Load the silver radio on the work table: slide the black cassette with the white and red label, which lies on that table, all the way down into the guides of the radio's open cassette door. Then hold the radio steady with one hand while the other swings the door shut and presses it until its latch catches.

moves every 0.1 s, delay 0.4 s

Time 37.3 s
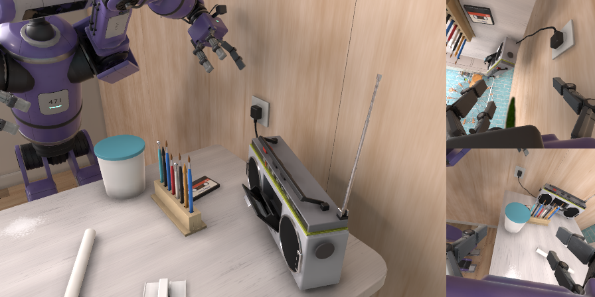C528 R391584442576558530544489411128e262556438 L509578514550563440555530578128e444520476

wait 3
R499500498
R499500497500501500500
R499500496499501499500
R499500496499501499500e498507500
R499500495500502499500e499509499
R499500494499502499500e498508500
R498500493499502499500e498509500
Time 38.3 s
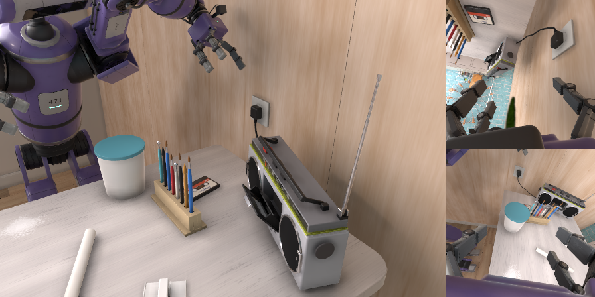C528 R391584441576558529543488411128e261556439 L509578514550563440555530578128e444520476

R498500493500502499500e497510500
R499500492499502498500e497511500
R500501492499502498500e498512499
R500500492500501498500e499515497
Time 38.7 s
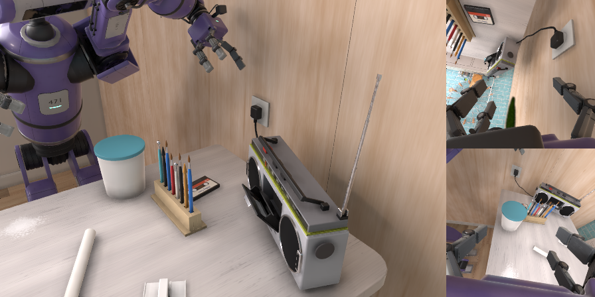C528 R390584439578557527541487410128e260559439 L509578514550563440555530578128e444520476

R501500492500501498500e499517496
R502500492500502498500e500516496
R503501492500501497500e501518495
R504501493500501497500e504520493
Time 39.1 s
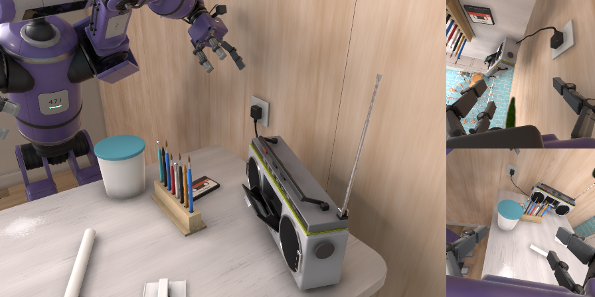C528 R390584436580555524538485409128e259564439 L509578514550563440555530578128e444520476

R506501494500500497500e506519491
R508501496e508518490 Le500501499
R510500496500499498500e510517488
R512501498500499497500e511518488
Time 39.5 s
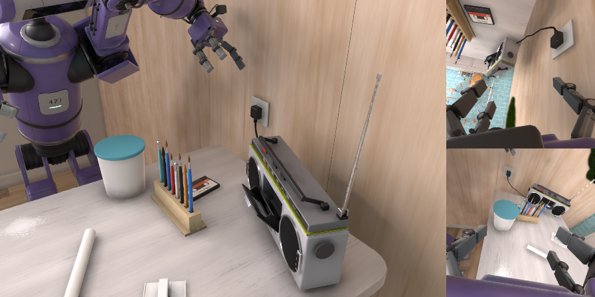C528 R391584432583552523536483408128e260572436 L509578514550563440555530578128e444520476

R514501500500498497500e514519486
R515500501500498498500e518517484
R517500502500497498500e518514484
R518501505500496498500e522514483
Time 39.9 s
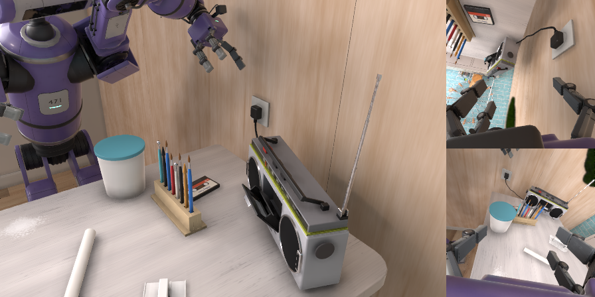C528 R395584430584549524536482408128e264579432 L509578514550563441555530578128e444520476

R520500506499496499500e522512482
R521499508498496499500e524509482
R521499510498495499500e524506483
R521499511498495500500e525503483
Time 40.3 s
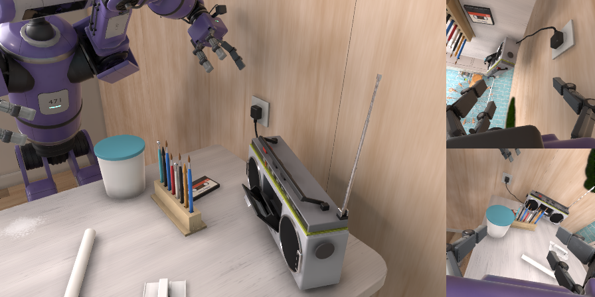C528 R402585431584546528540481410128e271587425 L509578514550563441555530578128e444520476

R521499512497495501500e528500482
R521499514497495501500e528498483
R521498514497495501500e526496485
R520498514496495501500e527492486
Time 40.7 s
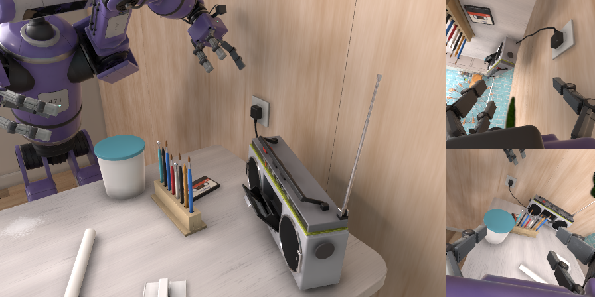C528 R410585435583546532545479413128e282591417 L509578514550563441555530578128e444520476

R518499515495494501500e526491487
R517500515495495502500e525490488
R516499515495496502500e525487490
R514500514495496502500e523486492
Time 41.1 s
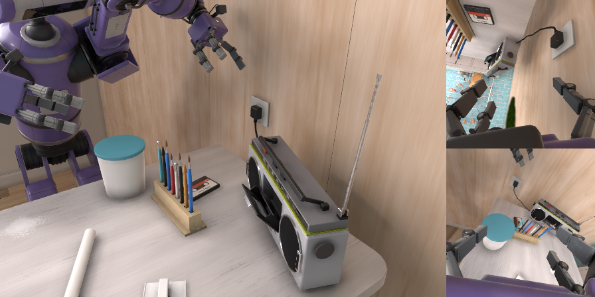C528 R421584441579549537553475419128e295590409 L509578514550563440555530578128e444520476

R513500513495496502500e521488492
R512500512495496501500e520486494
R510500510495497501500e516488495
R509500509495497502500e516486496
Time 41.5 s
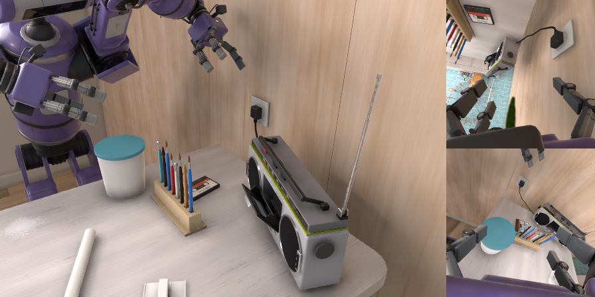C528 R428584447575554539559472425128e307585404 L509578514550563441555530578128e444520476

R507501509496498502500e514488497
R507501507496498501500e512489498
R505502506496498501500e509491498
R504500504497499501500e509492499
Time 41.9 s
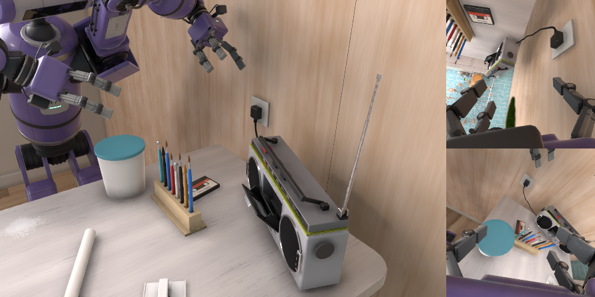C528 R433584452571559539564467431128e316579401 L509578514550563441555530578128e444520476

R503500503498499501500e506494499
R502500502
R501500501499500500500
hold
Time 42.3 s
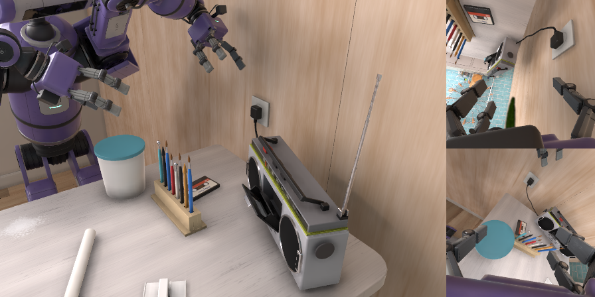C528 R436585456568563537568464436128e321574400 L509578514550563441555530578128e444520476

hold
R502500500500500500462 L500499501501500500460
R512501498 L498493504506502499460
R523502496 L497487508513504498460
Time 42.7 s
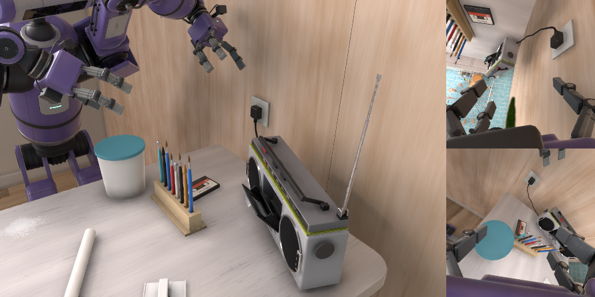C528 R437585457567564536568464437128e323573400 L509578514550563440555530578128e444520476

R534504495 L497485513522508497500
R541506494 L497485517529513497460
R541508495500500502500 L498489519532517497460
R536508496500500505500 L500494519532520498460
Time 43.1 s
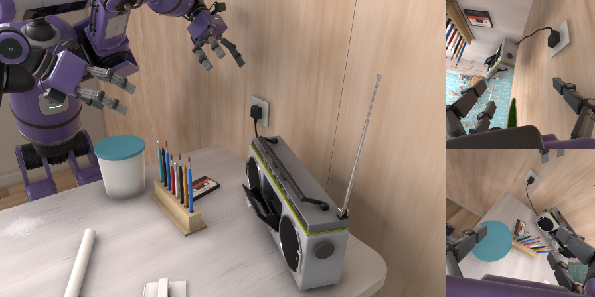C528 R440585456567565536569464437128e326573400 L508576516549566444557525579128e443520475

R531509498499500507500 L501498516531523500465
R528510499499501509500 L503501513530526501500e499510494
R526511500498501510500 L504503508527530502500
R523511501497500511500 L505504504524534503500
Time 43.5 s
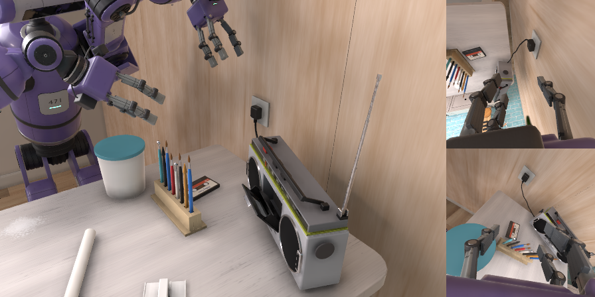C528 R457588454565566537570466437090e342576400 L507570523543584467573489568071e439525471

R520513503496500512500 L507505498520537503500
R519514504496501513500 L508505491517539503500e496498500
R517515504495502513500 L509504485513541502500e494493502
R515516504494502513500 L510503479509542500500e493489504
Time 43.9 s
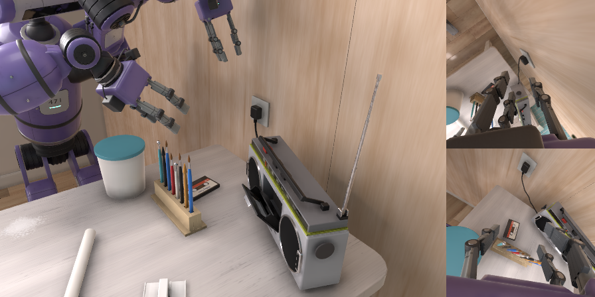C528 R470593454554576536575476438090e359573402 L508571528532594490593470521041e439529468

R512517505493502512500 L511502474505542498500e493486506
R511518506492502512500 L511502469501542497500e493484508
R509520506492503512500 L511501464498542495500e495485508
R508521507492503511500 L513499461496541492500e501496503
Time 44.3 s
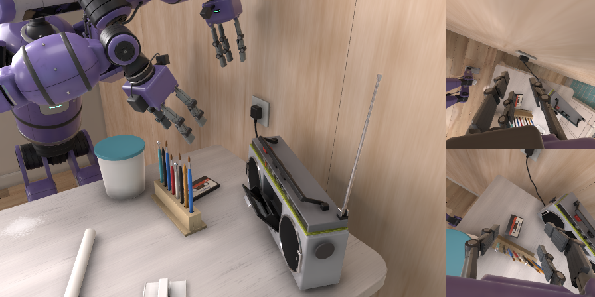C528 R477598455540586531577486438090e375568409 L511572524525597496590475465040e438529468

R507522506492503511500 L513498458494540489500e502499501
R506526505492503511500 L513500455493538487500e500494504
R506528505492503509500 L514498452491536485500e499489507
R504533506492504509500 L514497449490535484500e503494505
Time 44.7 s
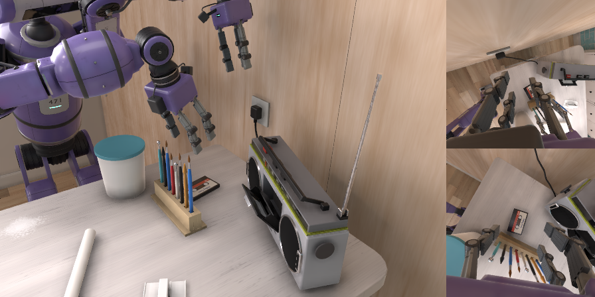C528 R482608458522596519577495437090e389564418 L517573509523595481542473413041e435523471

R503539505492504509500 L515498447489533482500e508509497
R503542503492504507500 L515499448489529482500e510513495
R501537501494503505500 L513501459492520487500e507508497
R500527501496501503500 L508500473495510492500
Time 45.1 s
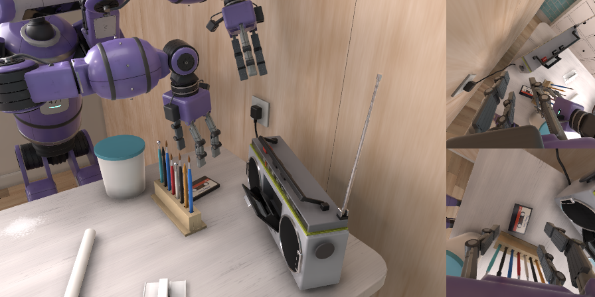C528 R485620461507600507574499433090e400563427 L523573488524587457482461410041e435521472

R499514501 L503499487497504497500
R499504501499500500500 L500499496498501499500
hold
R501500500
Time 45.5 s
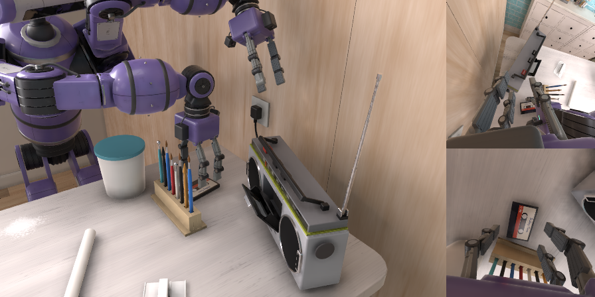C528 R486636462496600496571500430090e408569435 L529573468522576439442460429040e438524471

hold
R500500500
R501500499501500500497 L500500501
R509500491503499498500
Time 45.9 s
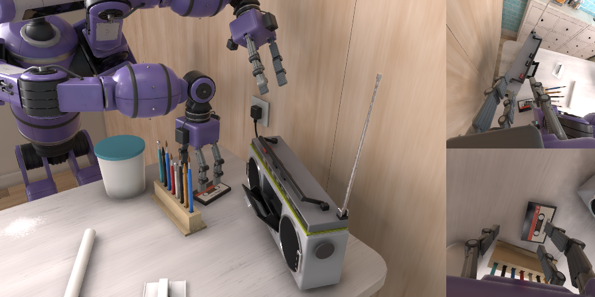C528 R485639462496600495571500429090e409571437 L530572466523574436440459431040e439524471

R519502482505498496500
R524506476506497495500
R523510477506496494500
R515514486
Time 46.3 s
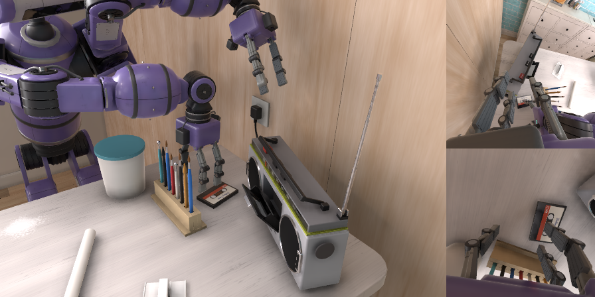C528 R486639462496600495571500429090e409571437 L530572466523574436440459431040e439524471

R505517495 L500500500
R501512500499500499493
hold
hold
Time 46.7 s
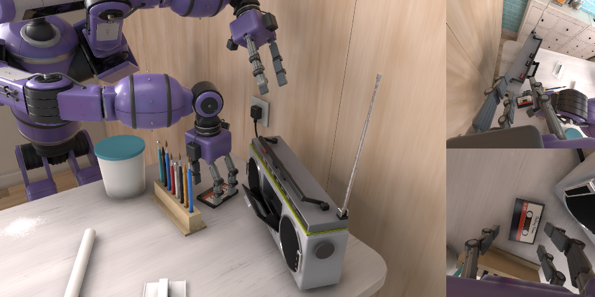C528 R496642452503600505574501433090e410575438 L530573466523574436440459431040e439525471

R500500500500500500475
hold
hold
hold
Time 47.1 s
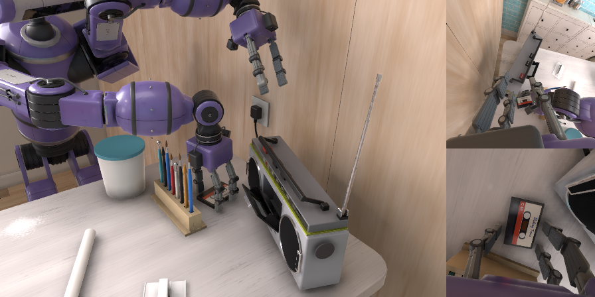C528 R496646452504600505574500433082e411578439 L530573466523574436440459431041e439525471

hold
R500501500500500500493
R500501500500500500504
hold
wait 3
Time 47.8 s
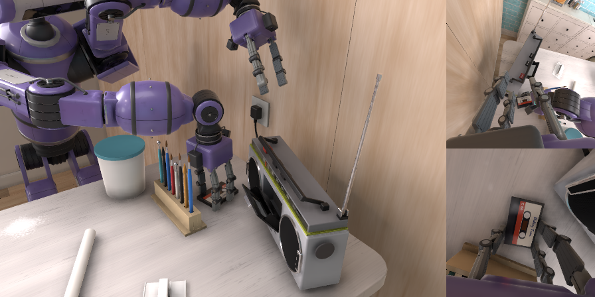C528 R496646452504600505574500433063e411578439 L530573466523574436440459431041e439525471

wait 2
R500488500 L500500499
R500473499 L499501498500501500500
R500456497500500499500 L497502498500502500500
R499446496501500498500 L496503497500503501500
R499440492502499495500 L496503494499504501500
R500440485503499491500 L496504492499506501500
R502443477504498487500 L494505488499508502500
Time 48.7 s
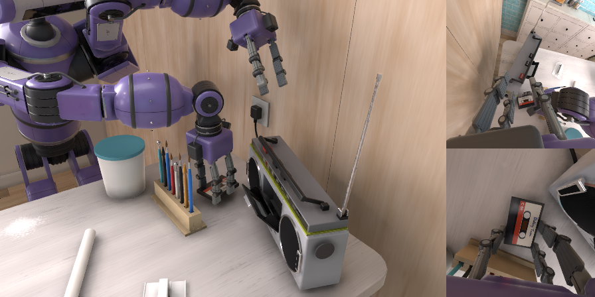C528 R496638451504600504574500433063e410575438 L529573466522574436439459432040e439525471

R505448468505497482500 L492506482498510503500
R510459458507497476500 L490508473497513503500
R515471449507497472500 L488509464496516503500e508503501
R519484443506496470500 L486511455495517504500e507505500
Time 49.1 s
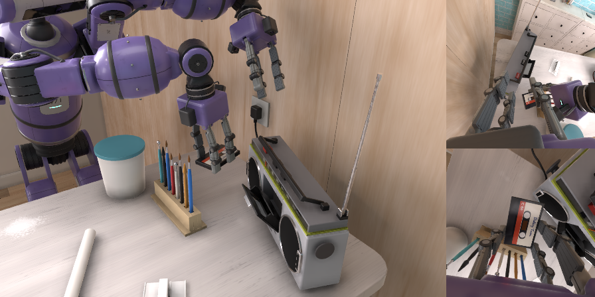C528 R497612446515599508575494434063e405562433 L528574463516573434435458437041e440525471

R520494442505496469500 L485513450494516505500e509510498
R513508444504497471500 L484515449493515505500e509514496
R504518449503499475500 L484515452493513505500e508514496
R495522463502500483500 L488513466495508503500
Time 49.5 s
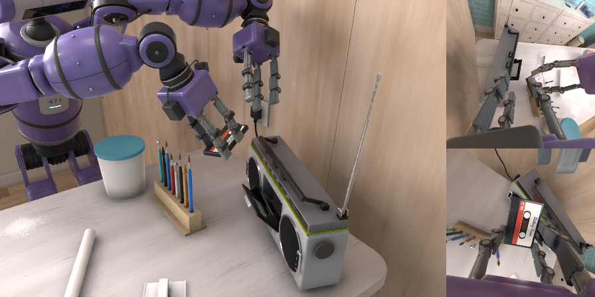C528 R502595427549586518572472437063e392561420 L523578450497570429425451455041e443526471

R490520479501500490500 L493508482497504502500
R493512493 L497503494
R498505499 L500501499499500500500
hold
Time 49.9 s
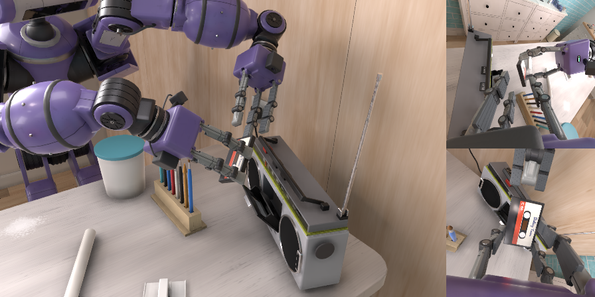C528 R506599404576559525559450437063e380578411 L516585428477563426422442476040e447532470

hold
hold
hold
L498504495500500500494
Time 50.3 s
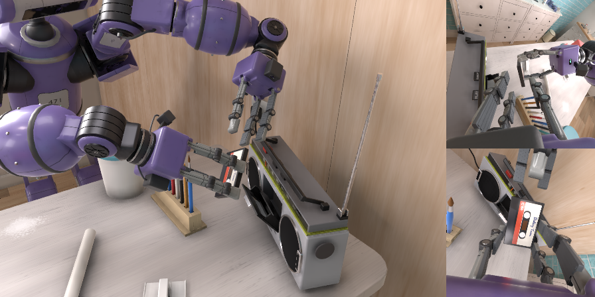C528 R503603401580554525556446437063e375586409 L515586425474561425422441479040e448534469

L496509489
L494513484
L494514483500501499491
R499500500 L494512486
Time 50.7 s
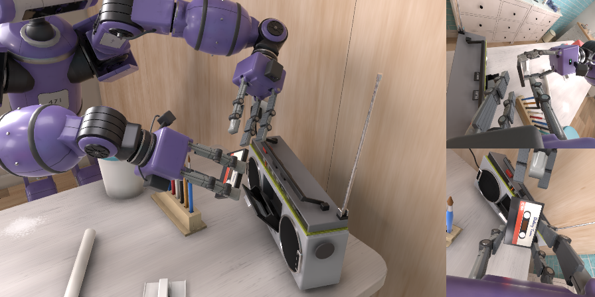C528 R503603401580555525557447437063e375586409 L515586425474561425422441479040e448534469

L496510489500500500471
L498505494
hold
hold
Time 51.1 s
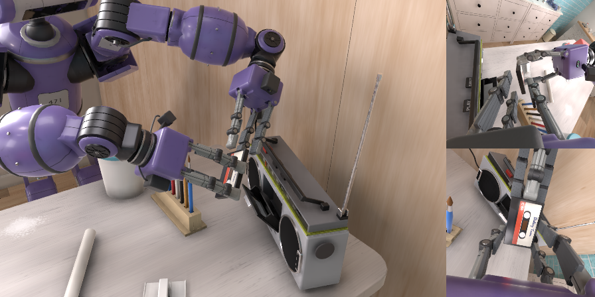C528 R504603401580555525557447437063e375586409 L513592418474561425421442480029e446538467

R500500500500500500522
hold
L500500500
hold
hold
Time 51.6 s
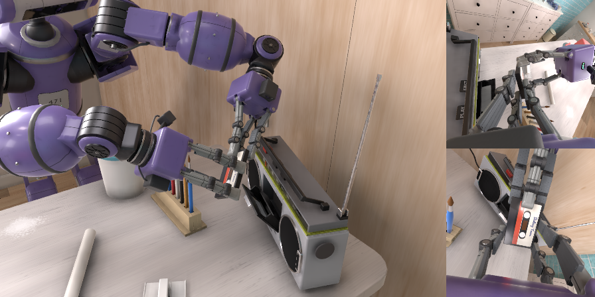C528 R503603401580555525557447437063e375586409 L512594416474561425422442479010e445539465

hold
R499499500 L500499500499501498500
R497496501499501501500 L500499500496509489500e500500500
R495493502 L500500500492519478500
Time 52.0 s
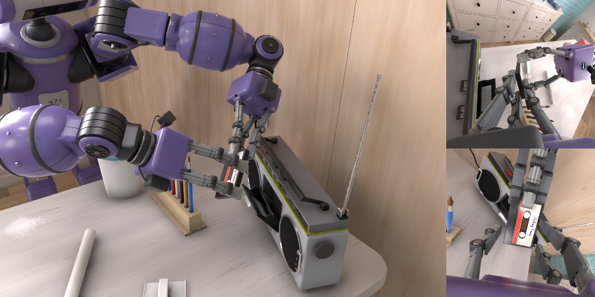C528 R503603401580555525557447437085e375586409 L512594416474561425421442479010e445539465

R494491503498501502500 L500500500489526469500
R494491502498502502500 L500501500487529465500
R496492502 L500500500487530463500e497508496
R497496501499500501474 L500500500487530463500
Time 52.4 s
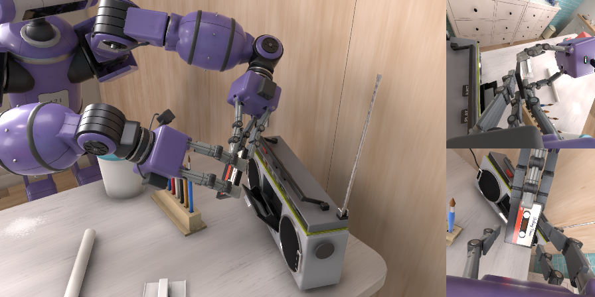C528 R503602401580556524556447437085e374585409 L512594416474561425413451490010e445539465

R499498501500500501500 L500500500487529465500
R500499500500500501460 L500501499488526468500
R500500500500500500460 L500500500490521474500
R500500500500500500460 L500500500493517481500
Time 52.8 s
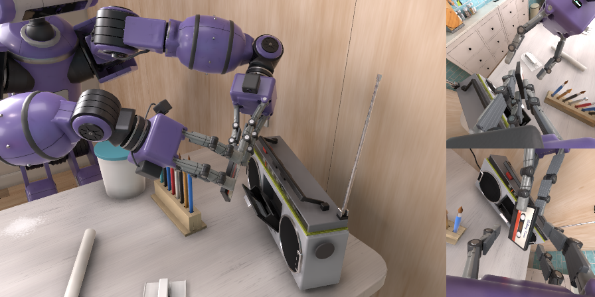C528 R500599402579558521556446437085e372582407 L512594416474561425407505536010e444544463

R499500500500500500460 L500500500496509489500e502501500
R500500500500500500464
hold
hold
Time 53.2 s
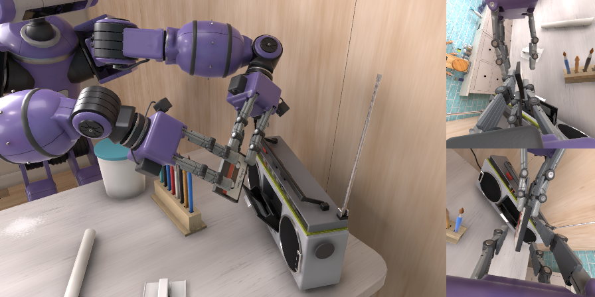C528 R500598402579558521556447437045e372582407 L512594416474561425437548561010e443549461

hold
L500500500500500500530
hold
hold
hold
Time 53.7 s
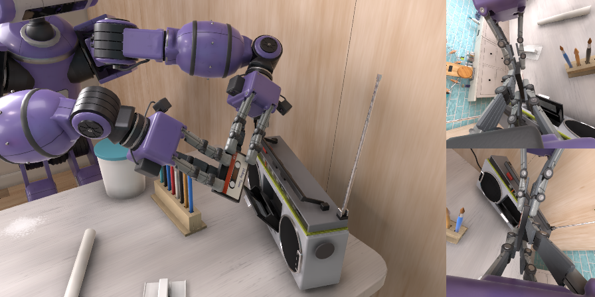C528 R500598402578558521557447437010e372582407 L512594416475561425443554563010e443549461

hold
hold
hold
hold
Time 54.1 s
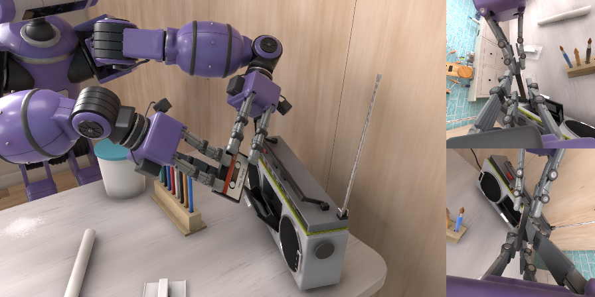C528 R500598402578558521557447437010e372582407 L512594416475561425443554563035e443549461

R501501501498499500500 L504495510503496502500
R503502502495497500500 L509489521506491505540
R506504505489492501500 L515485536509482510540
R509507509483488502500 L520486547512474513540e501472510
R511508513479485502500 L520489554513469515540e499467512
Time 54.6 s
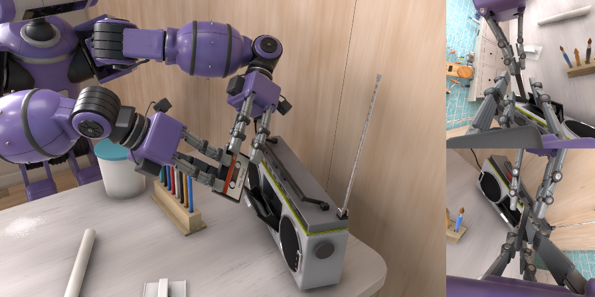C528 R500598402578558521557447437010e372582407 L512594416475561425443554563040e443549461

R512507513478484502500 L518493557512466516540e498478508
R512507513478482502500 L515501558511464516540e498489504
R513509512478481502500 L514510556510465515531
R513513510481483502500 L515524548508469513500
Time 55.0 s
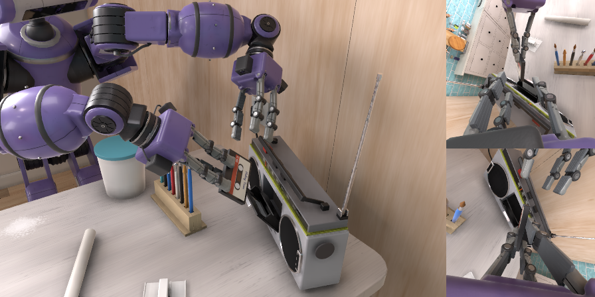C528 R503601405574564520565437458010e376580409 L519588433487569429418534547063e443542464

R514514508485487501500 L516534538505474510500
R510514505491491501500 L513534523503483506500
R506510502495496501500 L510526510502491503500e507512498
R502504500498499500500 L505513504e504504500
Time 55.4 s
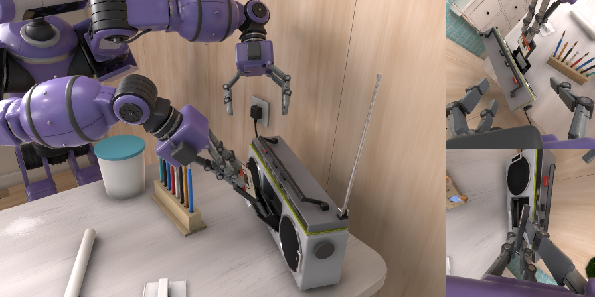C528 R509605410568572517573432500010e384577414 L525590458506578438400508500122e443536466

hold
R500500500500500500500
L500500500
hold
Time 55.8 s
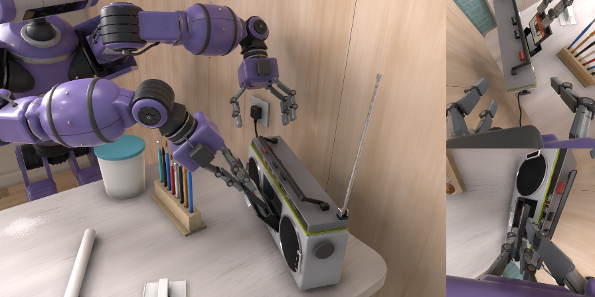C528 R513610412565575515573434517010e391577418 L530603467512581443403499478122e447542465

hold
R500502500
R500504501
R500506501501499500500
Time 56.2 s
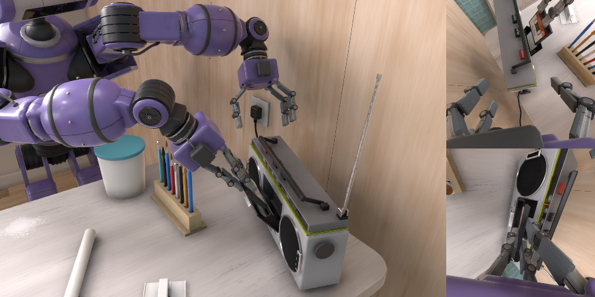C528 R513610412565575515573434517010e391577418 L530603467513581443402500478122e447542465

R500506500
R500505500
R501504501
R501505501 L500500500
R502506500
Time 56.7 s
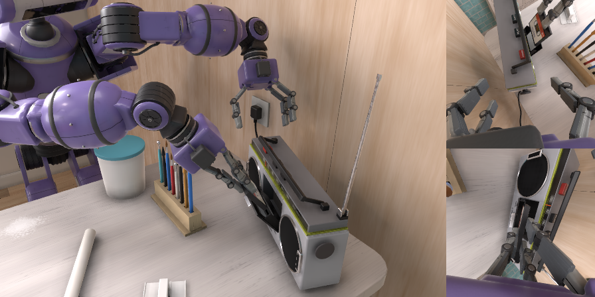C528 R513611413565575515573434517010e391578418 L530603467513581443402500478122e447542465

R502505500
R502504501
R502504501
R503505501
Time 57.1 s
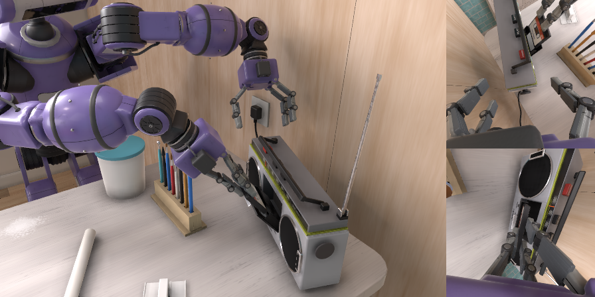C528 R513614413564575516573434517010e391579418 L530603467513581443402500478122e447542465

R503505501
R503504500
R503504500
R504504501
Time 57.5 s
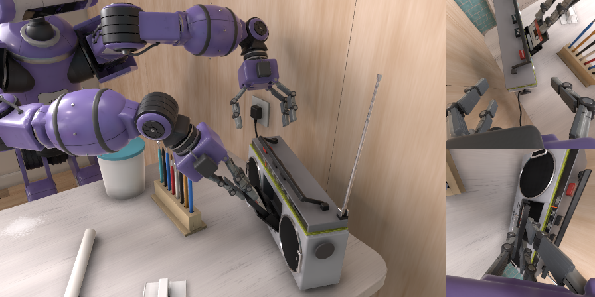C528 R514616413565575516573433517010e392580419 L530603467513581443402500478122e447542465

R504504501
R503503501500500500516
R502502501
hold
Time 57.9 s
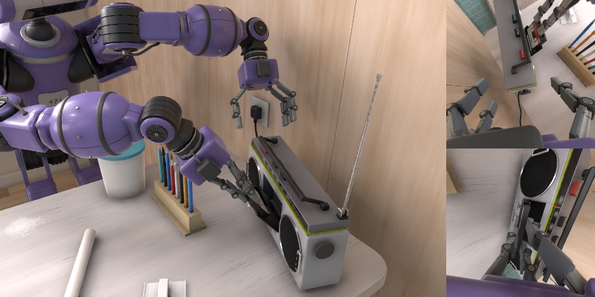C528 R515618413564575516573433517010e394581420 L530603467513581443402500478122e447542465

hold
hold
hold
hold
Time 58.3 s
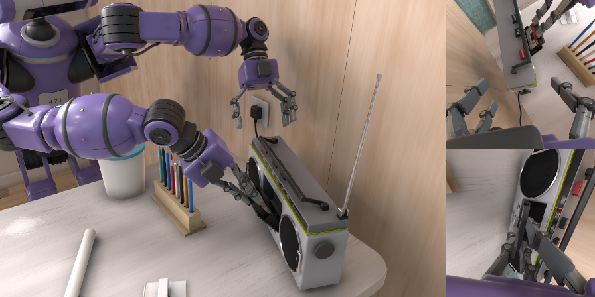C528 R517619414564575516573434517010e395581422 L530603467513581443402500478122e447542465

hold
R497499493505506501486 L500504498500500500494
R495499486510512502500 L501508495
R493502478512513503500 L502512492500499499500
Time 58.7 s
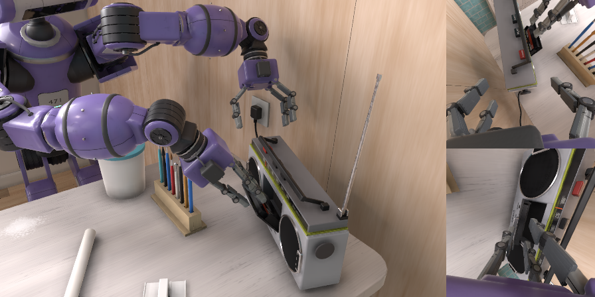C528 R517619414564575516573433517026e395581422 L530603467513581443402500478122e447542465

R492505475513513503500 L503514490
R489510475513513503500 L503515490
R487516479512512503500 L502514491
R490520488512512503500 L502513492
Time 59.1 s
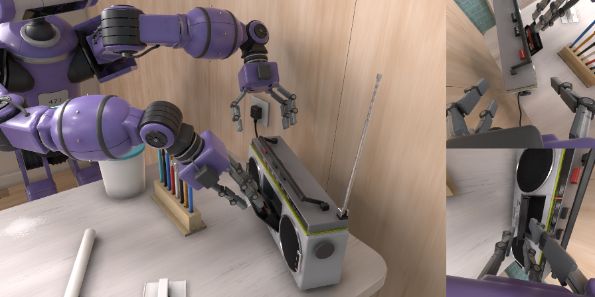C528 R515619409565574516575434502026e394581421 L531605466513581443403500478122e447543465

R496520498511511503500 L502512492500500500488
R505519504508508503500 L502510493
R511516505504504502500 L501507495
R508509504501502500500
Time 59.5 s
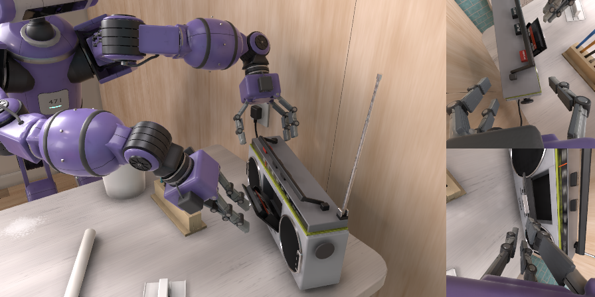C528 R511624400564574518576439478012e393583421 L532611462514581443403500477116e447548463

R502503501500501500500 L500501499
hold
L500500500500500500474
hold
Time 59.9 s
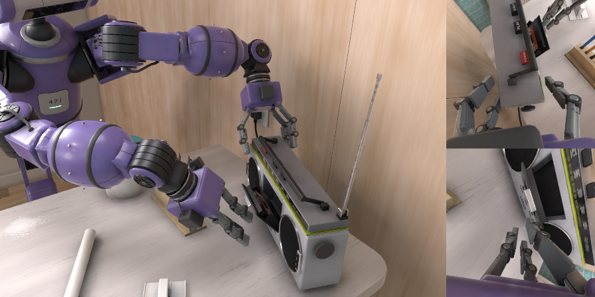C528 R513632401564574520575446461012e396586424 L533615459513581443403500477104e447551462

hold
hold
hold
hold
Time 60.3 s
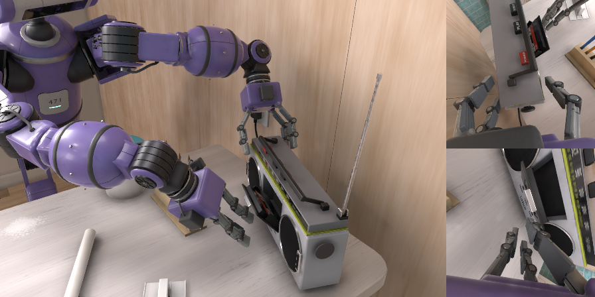C528 R513633401564574520575446461012e397587424 L533615459514581443403500477104e447551462

hold
hold
R501499500
R504497501500501500500
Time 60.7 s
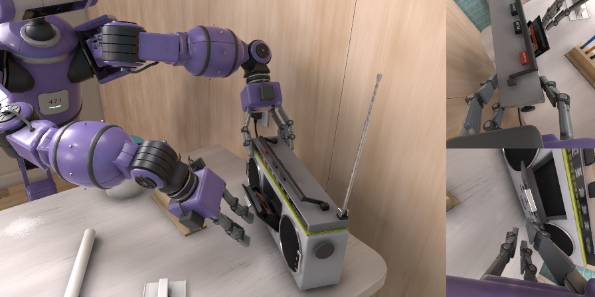C528 R513633401564575519575446461012e397587424 L532615459513581443403500477084e447551462

R507495503500502499500
R509494504500504499500
R510493504500506499500
R512492504500506499500
R512494504500506499500
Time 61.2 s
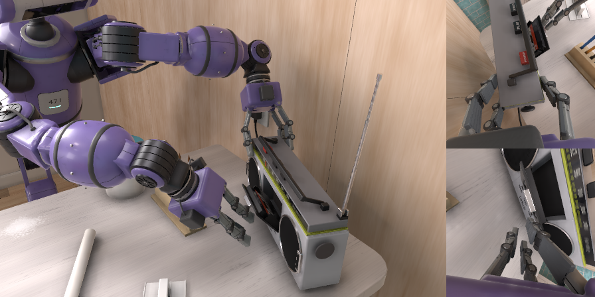C528 R513632401564574519575446461012e397586425 L532615459513581443403500477084e447551462

R511495504500505499500
R510497504500504499500
R508498503500503499500
R506500502500503499500
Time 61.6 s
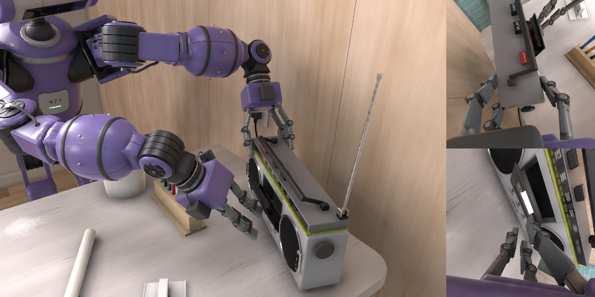C528 R517629402566574515571445456012e399585426 L532615459513581443403500477084e447551462

R504500501
R503500502500502500500
R503500502
R504500501
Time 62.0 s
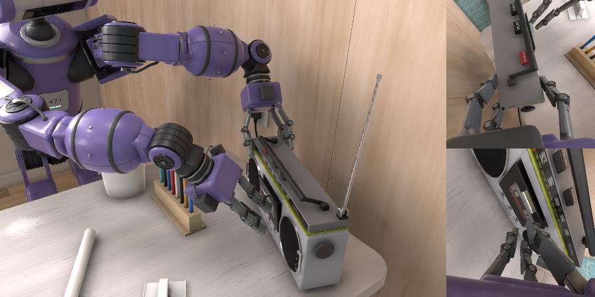C528 R522627404568573510567444450012e401584428 L532615459513581443403500477084e447551462

R504500501
hold
hold
R491493498 L500500500500500500540
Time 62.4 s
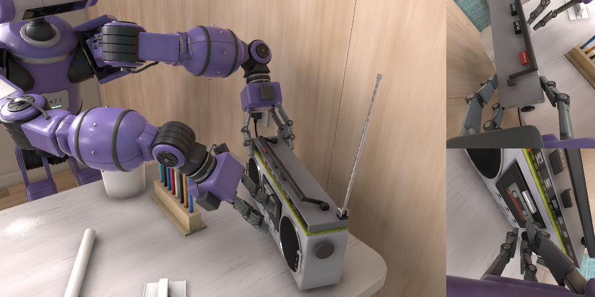C528 R523627405569572508565444449012e402584429 L532615459513581443403500477084e447551462

R479484495500500500518 L500500500500500500540
R469471490 L500500499500500499540
R465463491500500500540 L500499501500500499540
R464457492500500500540 L499491506500500500540e499492502
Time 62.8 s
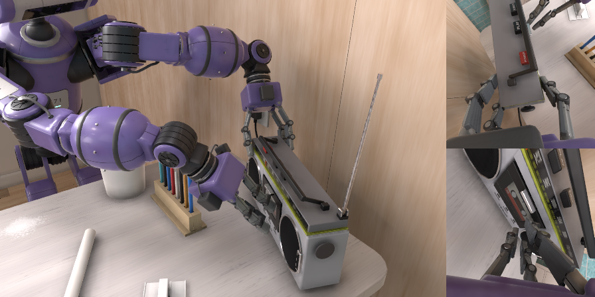C528 R524627405569572508565444448012e403583430 L533615459513581443403500477084e447551462

R465458493501500501540 L496483513500500500539e499485504
R471465494501499501533 L492476519
R480475496 L488475523
R490488497 L487480521
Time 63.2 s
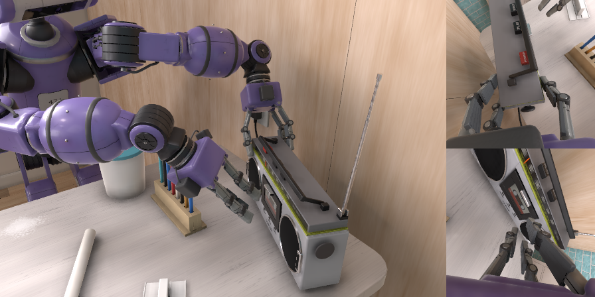C528 R514618402569572507564443448014e388580416 L532615459513581443403500477085e447551462

R497496499 L489487515
L494494508
hold
L499500500
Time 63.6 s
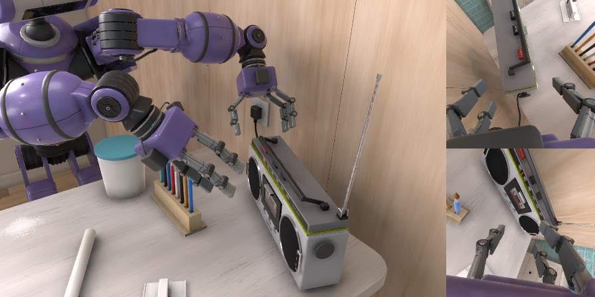C528 R500601399569572507565444449069e377573409 L529606466514581443403501477128e446544464

hold
L500500500
hold
hold
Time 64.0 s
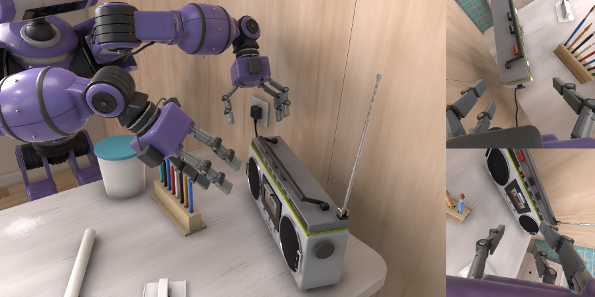C528 R499600399568573508565444448069e376572409 L526602471514581443403501477128e445542464

hold
hold
hold
hold
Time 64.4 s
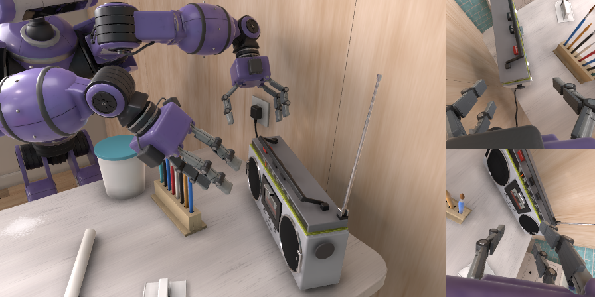C528 R499600399568573508565444449069e376572409 L526602471514581443403500477128e445542464

hold
hold
hold
hold
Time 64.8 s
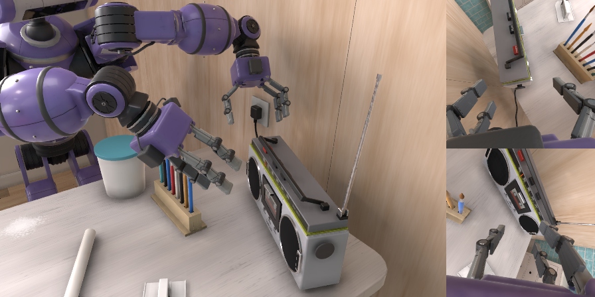C528 R499600399568573508565444449069e376572409 L526602471514581443403500477128e445542464

done
